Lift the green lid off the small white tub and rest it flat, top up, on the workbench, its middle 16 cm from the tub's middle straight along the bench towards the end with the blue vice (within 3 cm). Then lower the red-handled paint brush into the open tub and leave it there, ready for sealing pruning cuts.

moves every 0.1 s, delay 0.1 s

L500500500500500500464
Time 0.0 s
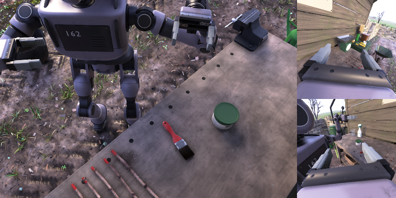C558 R414640382598507516516494402094e329692406 L533623374483508402402498517094e567685442

L503509493502498500500
L507522483505495501500
L510535474508492502500
L512541469510490502500
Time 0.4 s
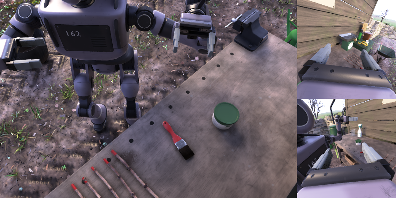C558 R414640382598507516516494402094e329692406 L535629369487512402401496512083e566686442

L510544467511489502500
L507544466511489502500
L503544467511489502500
L499543468511490502500
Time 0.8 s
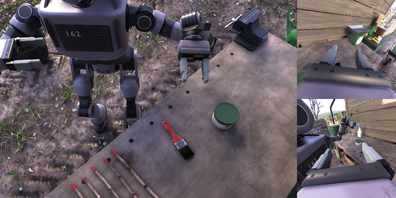C558 R414640382598508516516494402094e329692406 L538648355502528404400493496058e566688444

L497541472510490502500
L497537478509491502500e501487488
L496534482508491502500e492510473
L490537483509491502500
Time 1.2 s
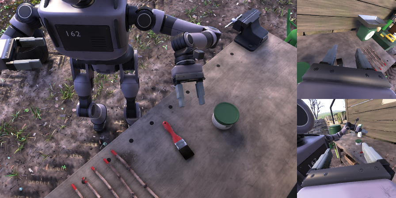C558 R414640382598507516516494402094e329692406 L537665344514542410402492481058e568679443

L486544486511489502500
L482548497512488503500
L480548511511488503500
L481547522511489502500e492511492
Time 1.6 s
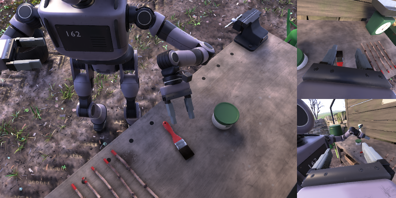C558 R414640382598508516516494402094e329692406 L530684341526556421407494464058e561689428

L484546526511490502500e500499499
L491545520509491502500e503493502
L497545509508493502500e501501502
L502542500506494501500e498508501
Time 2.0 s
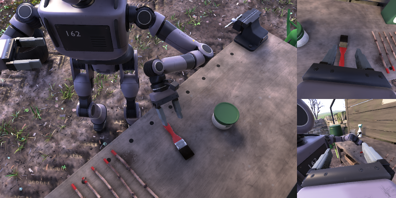C558 R414640382598507516516494402094e329692406 L524703350535566434413498451058e560690427

L504535495505496501500e496510500
L504522495503498501500
L502510498
hold
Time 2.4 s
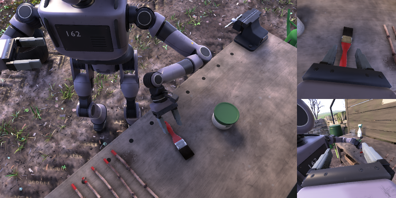C558 R414640382598508516516494402094e329692406 L526716348538571440416500446058e559693427

hold
L501501500500500500494
L503507496
L506514492
L506518491500501500500
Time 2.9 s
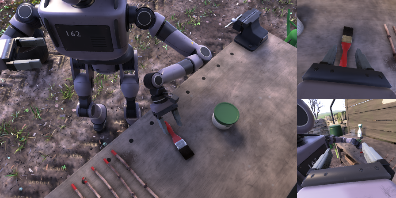C558 R414640382598507516516494402094e329692406 L526717348538571440416500446058e559694428

L505516494
L503513497
L501510499
hold
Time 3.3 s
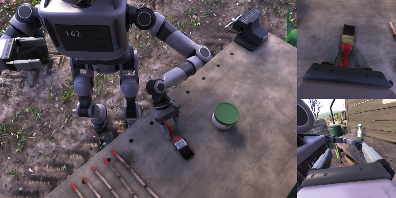C558 R414640382598507516516494402094e329692406 L528724345537571440415500447052e559695429

L499502500
hold
hold
L500500500500500500460
L500500500500500500460
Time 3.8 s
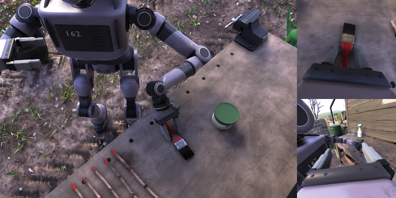C558 R414640382598507516516494402094e329692406 L528725345537571440415500447052e558696429

L500500500500500500460
L500500500500500500460
L500501500500500500482
hold
L501499499
L505493493
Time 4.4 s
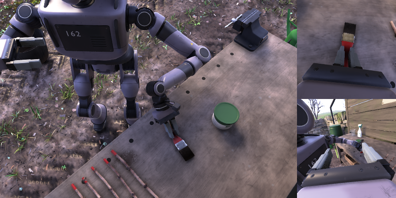C558 R414640382598507516516494402094e329692406 L528725345537570440415500447017e558696429

L510486485
L515488476
L520494469
L523499465
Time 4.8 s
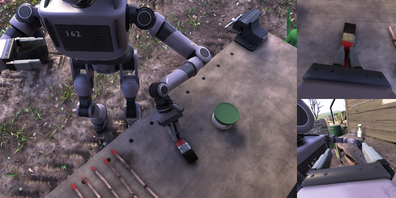C558 R414640382598507516516494402094e329692406 L532721339537571440415500447017e558694427

L523499465
L521501468
L518504472
L513508479
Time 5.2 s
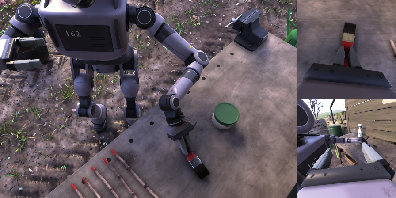C558 R414640382598507516516494402094e329692406 L541721325537571440415500447017e554695421

L508510487500500499534
L504508495
L501503498
L500500500
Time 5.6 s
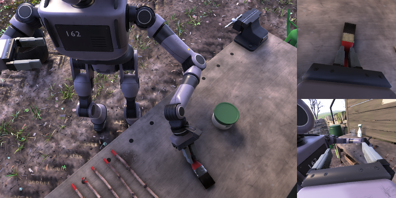C558 R414640382598508516516494402094e329692406 L545725319537571440415500447017e552696418

hold
hold
hold
hold
R514512497500502501500 L501484502
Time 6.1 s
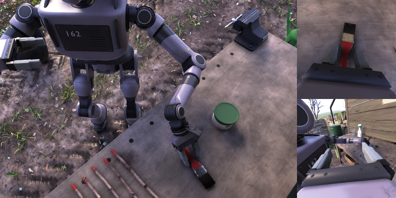C558 R414640382598507516516494402094e329692406 L545725318538571440415500447051e552696418

R529525495501505503500 L503468506502501501540
R540533494502506504500 L511465517507504503540
R543536493501507504500 L519472530513506505540
R544537492501507505500 L525477538516507506540
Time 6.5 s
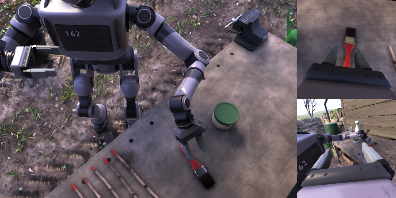C558 R426650380599511509510496401094e331695405 L548714323533576444413502450053e555691419

R544537492501507505500 L525480542517507507525
R544538491501507505500 L525480543517508507500
R544538492501507505500 L526481543517508507500
R543538492502508505500 L527482543517507507500
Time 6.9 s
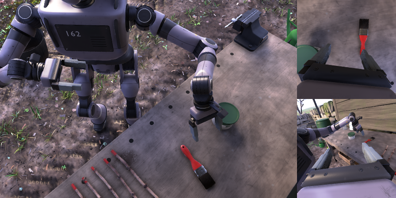C558 R445666376598518500500497400094e338698403 L558704341520590460408504461093e563682427

R543538491502508504500 L527484543517507507500
R544538491501507504500 L527490543517507506500
R544538491501507505500 L527497543517507506500
R544538491501508505500e537512497 L526506542516507506500
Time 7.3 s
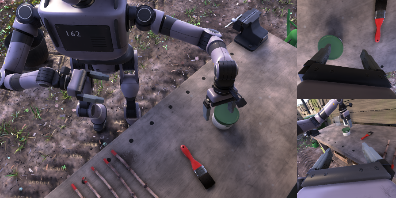C558 R464682373596525490490499400094e348701400 L570699359508598482404503472093e567675434

R543538491501508505500e538514500 L524511540514506505500
R540538492502507505500 L521513534512505504500
R537539491502507505500 L517510527509504503500
R532540491501507504500 L510506515505502502500
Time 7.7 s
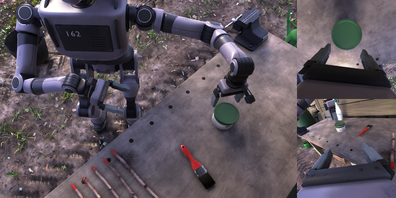C558 R481698369593532481480500402094e364706399 L580703374500600500402500481093e569671441

R528540492501506504500
R522536492501505503500
R516529493501504502500 L500500500
R508517496500503502500
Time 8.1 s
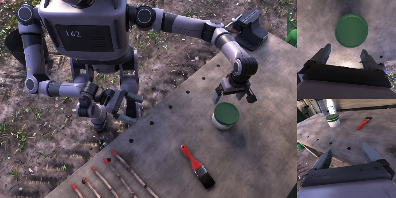C558 R492713366590536475473500404094e376711402 L582704377499600503402500482093e570670443

R503506499
hold
hold
L498509498
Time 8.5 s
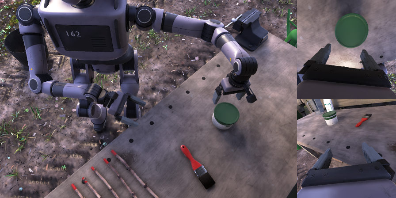C558 R494716365589538473471500404094e378713404 L582704377499600503402500482093e570670443

L496518496
L496521495
L498518496
L500512495
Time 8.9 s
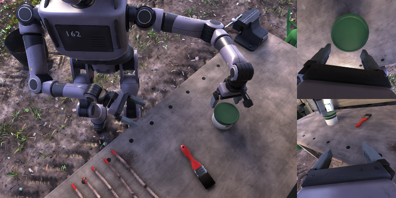C558 R494716365589538473471500404094e378713404 L580711375499600503402500482093e570671443

L501505494
L501502495
hold
hold
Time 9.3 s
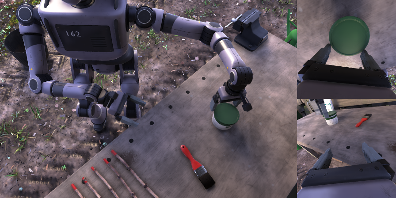C558 R493716365589538473471500404094e378713404 L581713373499600503402500482094e569672442

L500500500500500500490
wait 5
L500500500
hold
hold
L485500499
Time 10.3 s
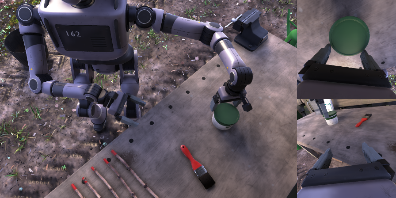C558 R493716365589538473471500404094e378713404 L581713373499600503402500482093e569672442

L469499497
L459499496
L457499496
L457499497
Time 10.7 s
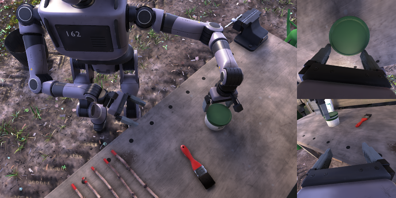C558 R493716365589538473471500404094e378713404 L570713372500600503402500482093e569673442

L457499497
L457500496
L457500496
L457500496
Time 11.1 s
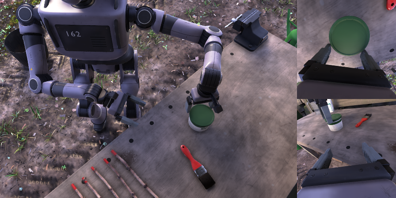C558 R493716365589538473471500404094e378713404 L552713371500600503402500482092e568676438

L457500496e494503483
L457500496e494498482
L456500497e493498481
L456500497500500501500e491500479
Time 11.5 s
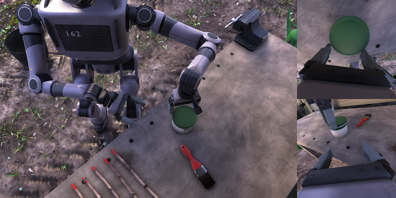C558 R493716365589538473471500404094e378712404 L534713370500600503402501482092e565678431

L458501496e491497479
L463501496e491495480
L470502498e492496484
L483502499e495498491
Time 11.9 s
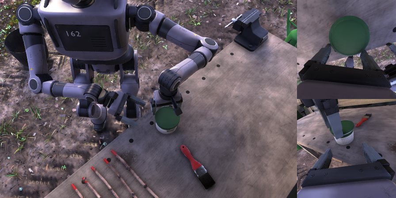C558 R493716365589538473471500404094e378712404 L516713369500600503402501482092e561677421

hold
hold
hold
Re497496496 L500501500500500501490
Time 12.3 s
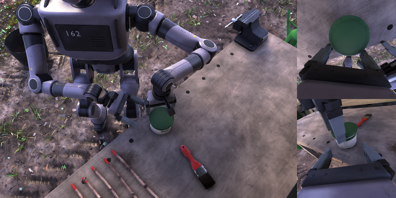C558 R493716365589537473471500404094e378712404 L512713369500600503402501482092e559676419

Re494488489
Re491481485
Re492479485
R504502499e498482488
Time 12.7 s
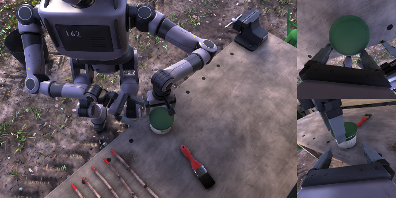C558 R493716365589537473471500404094e376708400 L512713369500600503402501482092e559676419

R513508496501500500500e511489494
R523512493
R528512492
R528510492
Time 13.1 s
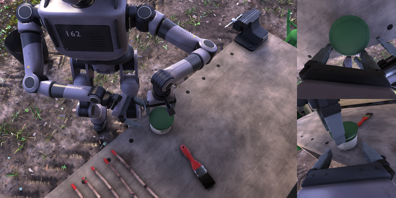C558 R499719364589538473471501404094e380703397 L512713369500600503402501482092e559676419

R525506493e527487500
R520503494e522486499
R515500495e517489500
R510500496e512494501
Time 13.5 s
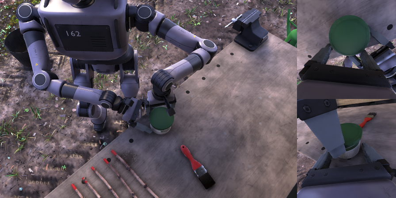C558 R509722361589537473471500404094e391698397 L512713369500600503402501482092e559676419

R505499498e506498501
Re502500501
hold
R500501499500501500492
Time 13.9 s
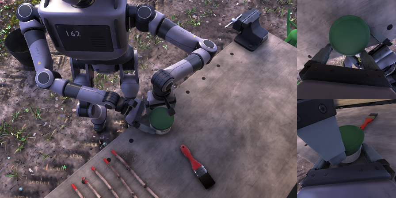C558 R512722360589538474471500404094e394696397 L512713369500600503402500482092e559676419

hold
hold
hold
R500500499
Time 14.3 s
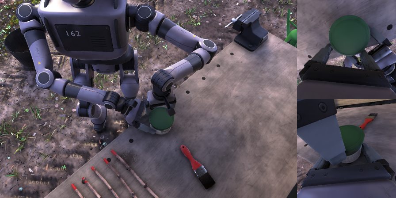C558 R512722360589538473471500404093e394697398 L512713369500600503402500482091e559676419

hold
hold
R500500499500500500490
hold
hold
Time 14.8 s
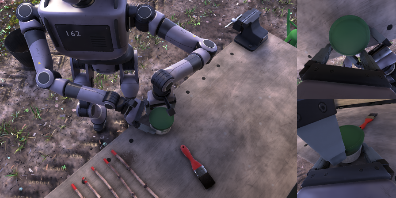C558 R512722360589538473471500404092e394697398 L512713369500600503402500482091e559676419

R500501499 L500497500
R500502499 L500492500
R500503499 L500488500e501491499
L500484500e502487500
L500483500e502486500
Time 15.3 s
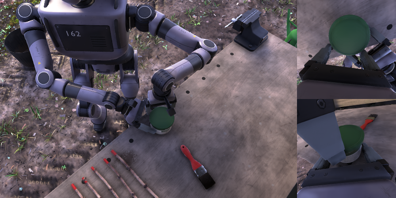C558 R512722360589537473471501404092e394697398 L512711369499600504402500482091e559675419

L500484500e500487498
R500501500 L500483500e500485498
L500482500e499486497
L501489500e500493500
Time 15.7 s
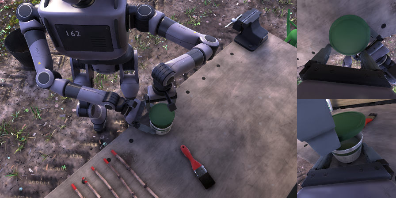C558 R512722360589537473471501404092e394697398 L512703369500600503402500482091e560669418

L500496500e501497501
hold
hold
R500501500499500500510 L517502506
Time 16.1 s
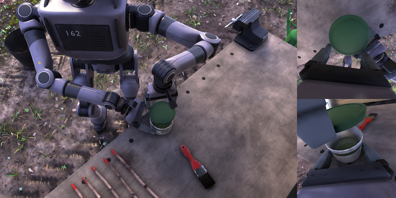C558 R512722360589537473471501404092e395697398 L512700369499600503402500482091e560666418

R500502500 L535505512
L548506517
R500504500 L552507518
L553507519
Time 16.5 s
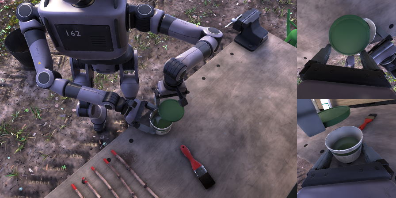C558 R512722360589537473471501404092e394697398 L524702373499600503402500482091e565666428

R500501501 L554507520
R498500502 L554507520
R493500502 L553507519
R483498504 L553507519
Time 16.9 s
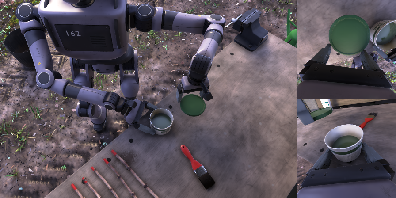C558 R511723360589537473471500404094e394698398 L547705381499600503402499482091e570665447

R474496507 L553507519
R472495509 L553507519e501498523
R477495508e474505496 L553507519
R487498504e485500497 L553507519
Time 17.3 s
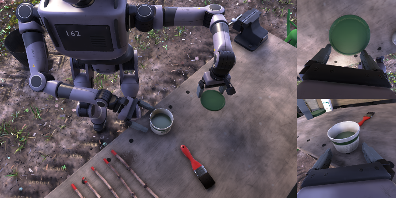C558 R502722363589537472470500404094e384702398 L570708388499600503402499482091e571663459

R495499501e495498498 L553507519
L553508519
L551510518501501499500
L544516516
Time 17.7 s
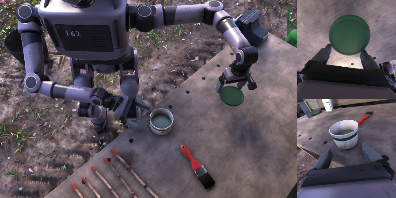C558 R499721364589537472470500404094e380702397 L592711396498600503402499482091e571662463

L536523513
L526529508
L516530505
L507524502
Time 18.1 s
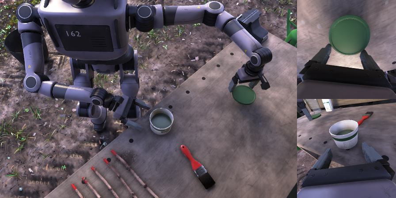C558 R499721364589537473471500404094e380702397 L608720402499600504402500483091e571662462

L502515501499500500510
L500507500
hold
hold
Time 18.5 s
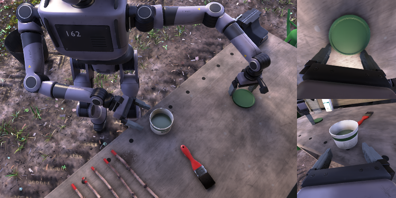C558 R499721364589537473471500404094e380702397 L610728402499600503401500483091e571663461

hold
hold
hold
R493486503 L498487504
R485473505 L495473506500499499460
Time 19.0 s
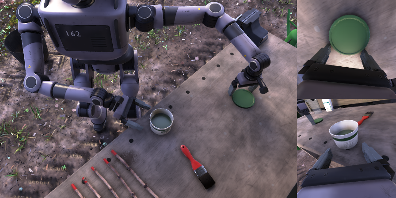C558 R499721364589537473471500404094e380702397 L610727402499600503401500483094e571663461

R476464506501501501500 L484464500496499499460e498498520
R470465506501502503500 L473464490492500498460e497498522
R462471505502505504500 L464466482489500498500
R456479505503507506500 L459469478489499498460
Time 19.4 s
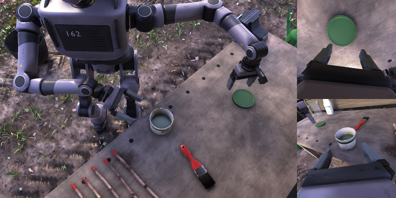C558 R488706366587539471468500405094e371699395 L602713401502600495402501482070e570661468

R453484504503508507500 L455477475488499498487
R452485504503509507500 L453486473488499498500
R451486504503509507500 L451493472489499498500
R453487503503509507500e469484501 L450496470489499498500
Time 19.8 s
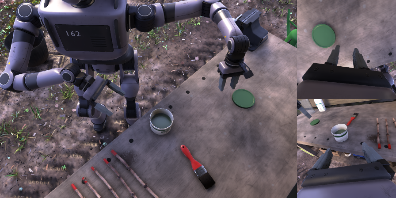C558 R468699368579548462456501410094e357696395 L583704390505597478402501480043e569660474

R461490502503508506500 L450498470489500498500
R471493502502506505500 L451498471488500499500e502504488
R485497501 L451498471489499499500e504507483
R495499500501501501500 L451497471489499498500
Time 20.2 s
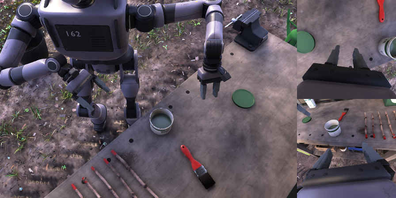C558 R452695370571555456447500415094e347691395 L562703378508592463402501480043e570661471

L451497471489499498500
L451498472489499498500
L451497471489500498500
L453498472489500498500
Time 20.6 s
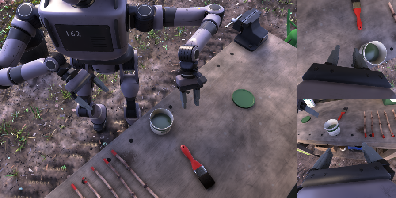C558 R452695370570556456447500415094e346690396 L541702367512585449402501478043e571663459

L462504478490499498500
L473508485492499499500
L486507493
L495502498498500500500
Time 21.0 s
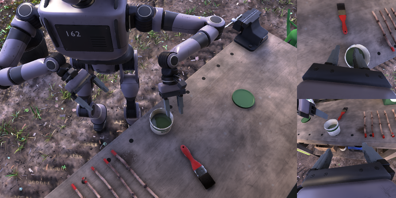C558 R452695370570556456447500415094e346690396 L526704358514578439403500477043e570666444

L500500500
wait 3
L501500500
hold
L501500500
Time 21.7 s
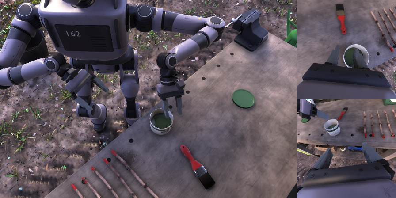C558 R452695370570556456447500415094e346690396 L526704358515577438403500477043e570667443

hold
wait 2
L500512500
L501524499
L501527499
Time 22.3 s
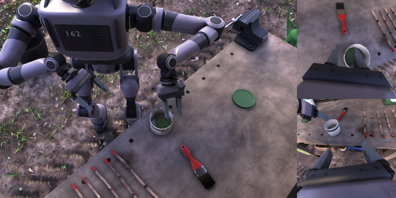C558 R452695370570556456447500415094e346690396 L526707358515577438403500477043e570667443

L500521500
L499512500
hold
hold
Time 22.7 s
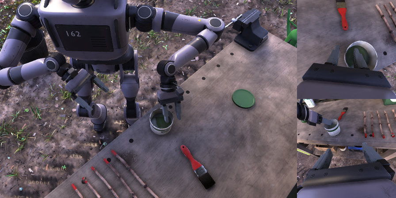C558 R452695370570556456447500415094e346690396 L526714358515577438403500477043e570668443

L500500500500500500460
L500500500500500500460
L500500500500500500460
L500500500500500500465
hold
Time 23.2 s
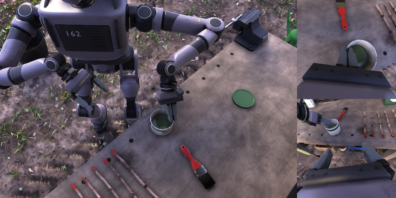C558 R452695370571556456447500415094e346690396 L526714358515577438403500477007e570668443

hold
L503500501
L514500502
L528499503
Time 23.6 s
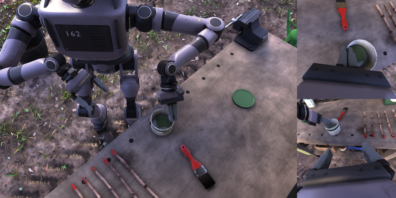C558 R452695370571556456447500415094e346690396 L527714358514577438403500477007e570668444

L536499503
L538499503
L537499504
L537499504
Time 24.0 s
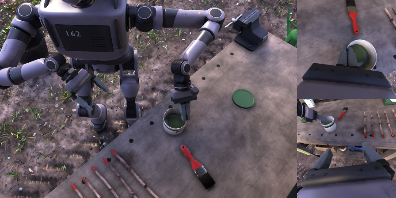C558 R452695370571556456447500415094e346690396 L542714359514577438403499477007e571665454

L537499504
L537499503e499496517
L537499504e499500516
L537499504e498498513
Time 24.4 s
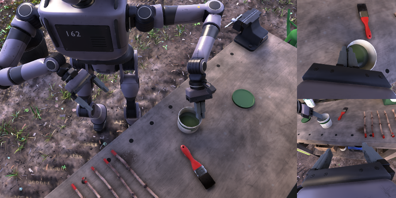C558 R452695370570556456447500415094e346690396 L557714361514577438403499477007e571661463

L537499504500500499500
L537500504
L537500503
L537500504
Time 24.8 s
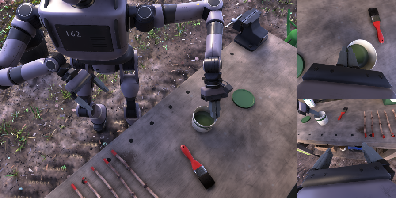C558 R452695370570556456447500415094e346691396 L573714362514577438403500477007e570660467

L538500504
L537500504
L533500503
L527501503500500500521
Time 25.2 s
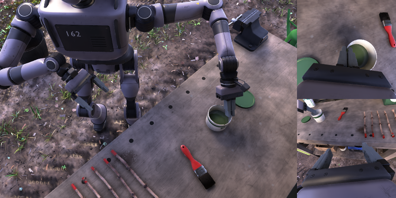C558 R452695370570556456447500415094e346690396 L589714363514577438403500477007e570660469

L516501502
L506500501500500499500
hold
hold
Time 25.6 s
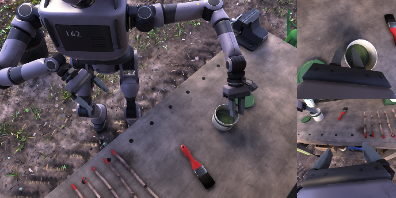C558 R452695370570556456447500415094e346690396 L594714364514577438403500478028e570660468

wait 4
L499500500
hold
hold
hold
L500485499
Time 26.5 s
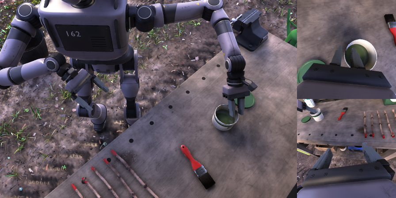C558 R452695370570556456447500415094e346690396 L594714364514577438403500477028e570660468

L497470497500499500530
L485468487499497500500
L472476475499495499500
L463486466498494499500
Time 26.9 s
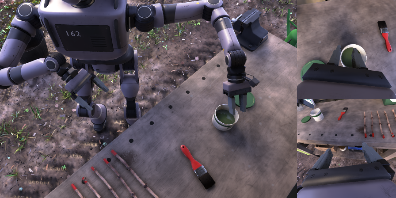C558 R452695370570556456447500415094e346690396 L590704360516577438403500475051e570660468

L460493463498493499500
L459499463498493499500
L459503463497493499500
L459506463497492500500
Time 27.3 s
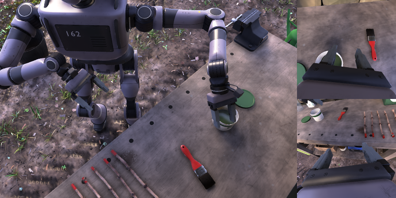C558 R452695370570556456447500415094e346690396 L573701345524575438406501465058e571664453

L458506463497492500500e491512451
L460507463498493499500e487510452
L461509465498493499500
L466518470498494500500
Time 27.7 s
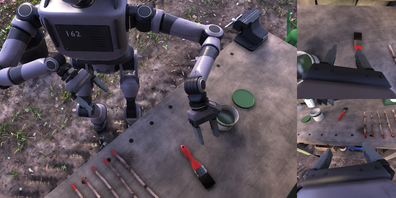C558 R452695370570556456447500415094e346690396 L555704330531572438411501455058e567669434

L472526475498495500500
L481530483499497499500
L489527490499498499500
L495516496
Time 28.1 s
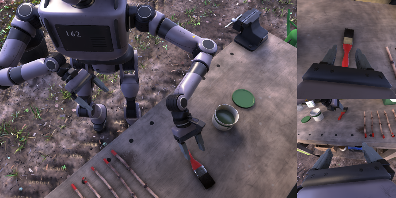C558 R452695369570556456447500415094e346690396 L544715321536571439414500449058e560675419

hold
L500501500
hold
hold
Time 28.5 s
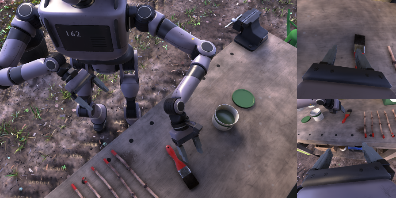C558 R452695370570556456447500415094e346690396 L544718320536570439414500449058e558677418

L488500496501499500494
L476501493500497500500
L467502490500497500500
L469504491500497500500
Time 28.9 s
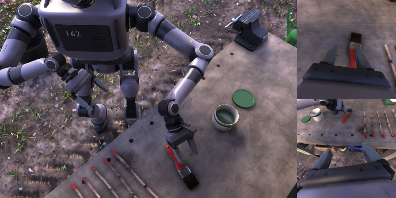C558 R452695369570556456447500415094e346690396 L537718318538570440415500447054e556678414

L477509493
L488515496500498500500
L496516499
L499513500e499500499
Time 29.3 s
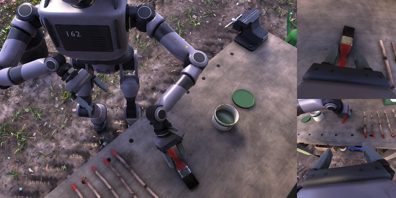C558 R452695370570556456447500415094e346690396 L529723316540571442417500444052e550681408

Le501499501
hold
L500501500
hold
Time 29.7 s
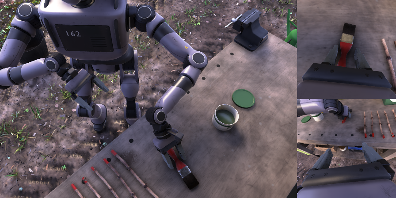C558 R452695370570556456447500415094e346690396 L529725316540571441417500444052e549682408

L499500500500501500460
L500500500500501500460
L500500500500500500460
hold
hold
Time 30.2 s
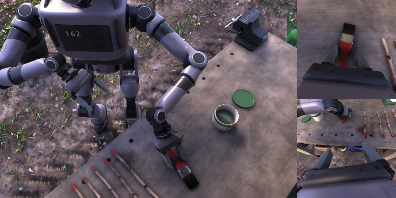C558 R452695370570556456447500415094e346690396 L529725316539571441417500445052e549682408

L500499500500500500465
hold
hold
L501499500
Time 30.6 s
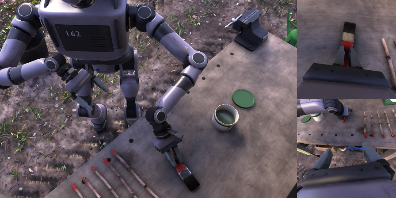C558 R452695370570556456447500415094e346690396 L529725316540571441417500444018e549682408

L502490501
L503479502
L505475504
L506479506
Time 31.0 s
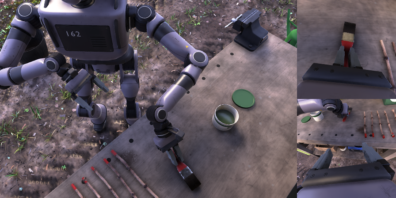C558 R452695370570556456447500415094e346690396 L529721317539571441417500444017e550680408

L505488504
hold
L500499500
hold
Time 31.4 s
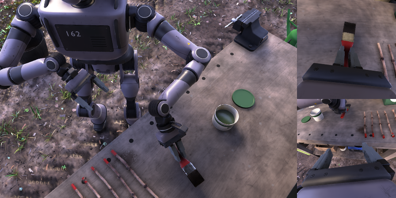C558 R452695370571556456447500415094e346690396 L531715318540571441417500444017e552678409

L501498502500500501500
L507491512503499503500
L514482524506498505500
L518474533509498507500
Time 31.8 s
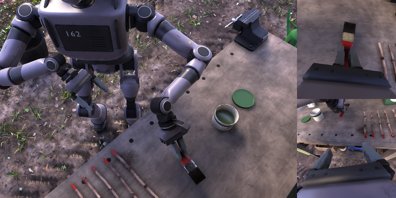C558 R452695369571556456447500415094e346690396 L533713321538573444417500444017e553677411

L520472537510498508500
L522471539511497509500
L523471540512497509500
L522470540512497509500
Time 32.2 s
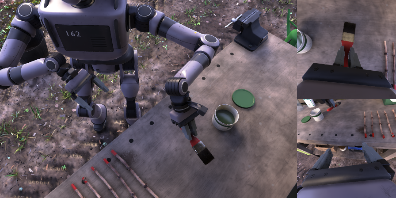C558 R452695370571556456447500415094e346690396 L542701337530585456420498441017e561671420

L523472541511497509500
L524475542512497509500
L526478543513497509500
L528483544513497510500
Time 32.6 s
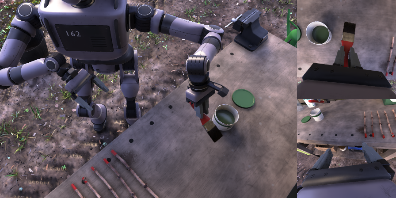C558 R452695370571556456447500415094e346691396 L552689354520594473422498437017e566666430

L529488544513497510500
L528493540512497510500
L525498535511497509500
Re499500500 L522508526509498507500e504495518
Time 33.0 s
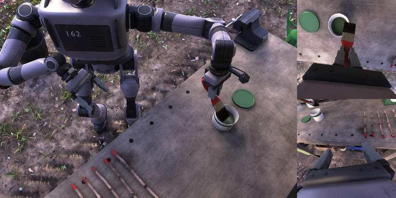C558 R452695370571556456447500415094e346690396 L564684371507599490425499434017e569664439

L518521513506499504500
L513530501
L510534495
L507530493500500500500
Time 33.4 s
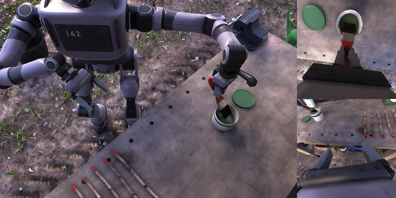C558 R452695370570556456447500415094e346690396 L571694375502600498426500433017e570663445

L506523494
L504518495
L504516496
L503512497500500500534
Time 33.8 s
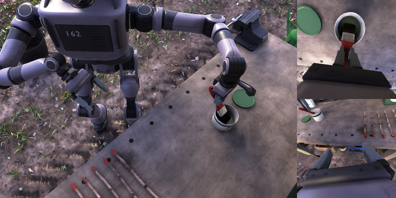C558 R452695370570556456447500415094e346690396 L573703373502600498426500433018e570664445

hold
hold
hold
L500500500
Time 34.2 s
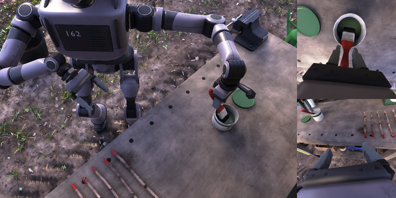C558 R452695370570556456447500415094e346690396 L574706373502600498426500433051e570665445

hold
hold
hold
L499484500
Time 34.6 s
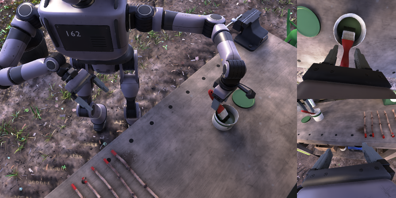C558 R452695370570556456447500415094e346690396 L574706373502600498426500433051e570665445

L499468501500500500524
L497459503498500498500
L495460505497500497500
L490470511492500493500
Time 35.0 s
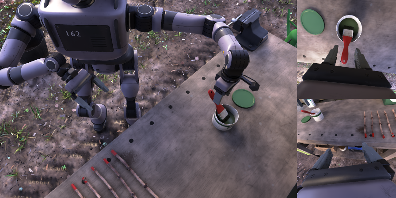C558 R452695370570556456447500415094e346690396 L573693373503600496426500433066e570664444

L485481516488500489500
L482487519486500486500
L482489519486500486500
L482490519486500487500
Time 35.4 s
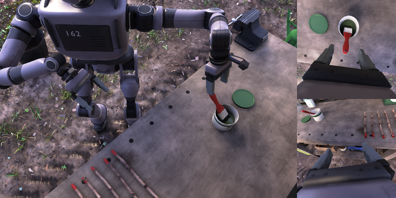C558 R452695370571556456447500415094e346690396 L567684380520596479426500433075e571663454

L482490519486500488518e499505529
L484491516488500490500
L488493511491500492500
L494496506495500495500
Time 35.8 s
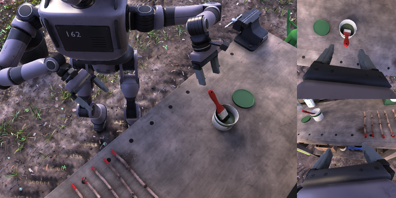C558 R452695370570556456447500415094e346691395 L560680387535585461426500433075e571665467

hold
hold
hold
hold
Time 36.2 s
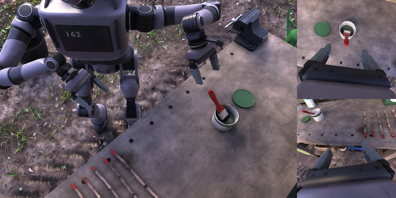C558 R452695370570556456447500415094e346691395 L560680388537583459426500433093e570665469

hold
hold
hold
hold
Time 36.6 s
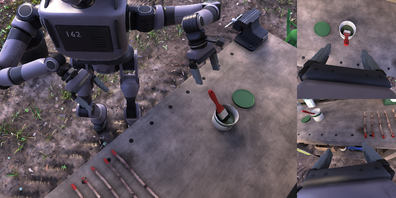C558 R452695370570556456447500415094e346691395 L560680388537583459426500433093e570665469

hold
hold
hold
hold
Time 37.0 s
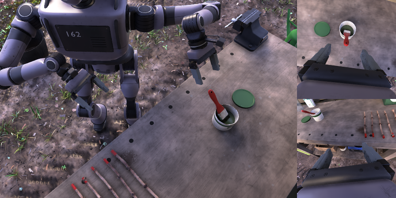C558 R452695370570556456447500415094e346691395 L560680388537583459426500433093e570665469

hold
hold
hold
hold
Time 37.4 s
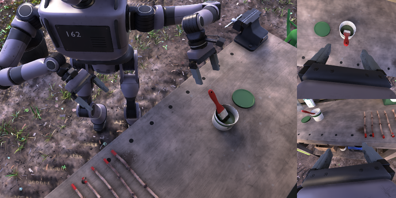C558 R452695370570556456447500415094e346691395 L560680388537583459426500433093e570665469

hold
hold
hold
hold
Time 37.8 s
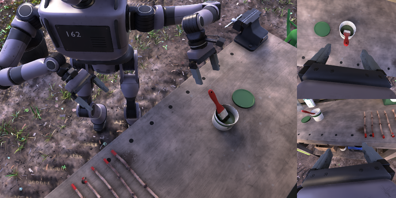C558 R452695370570556456447500415094e346691395 L560680388537583459426500433093e570665469

done
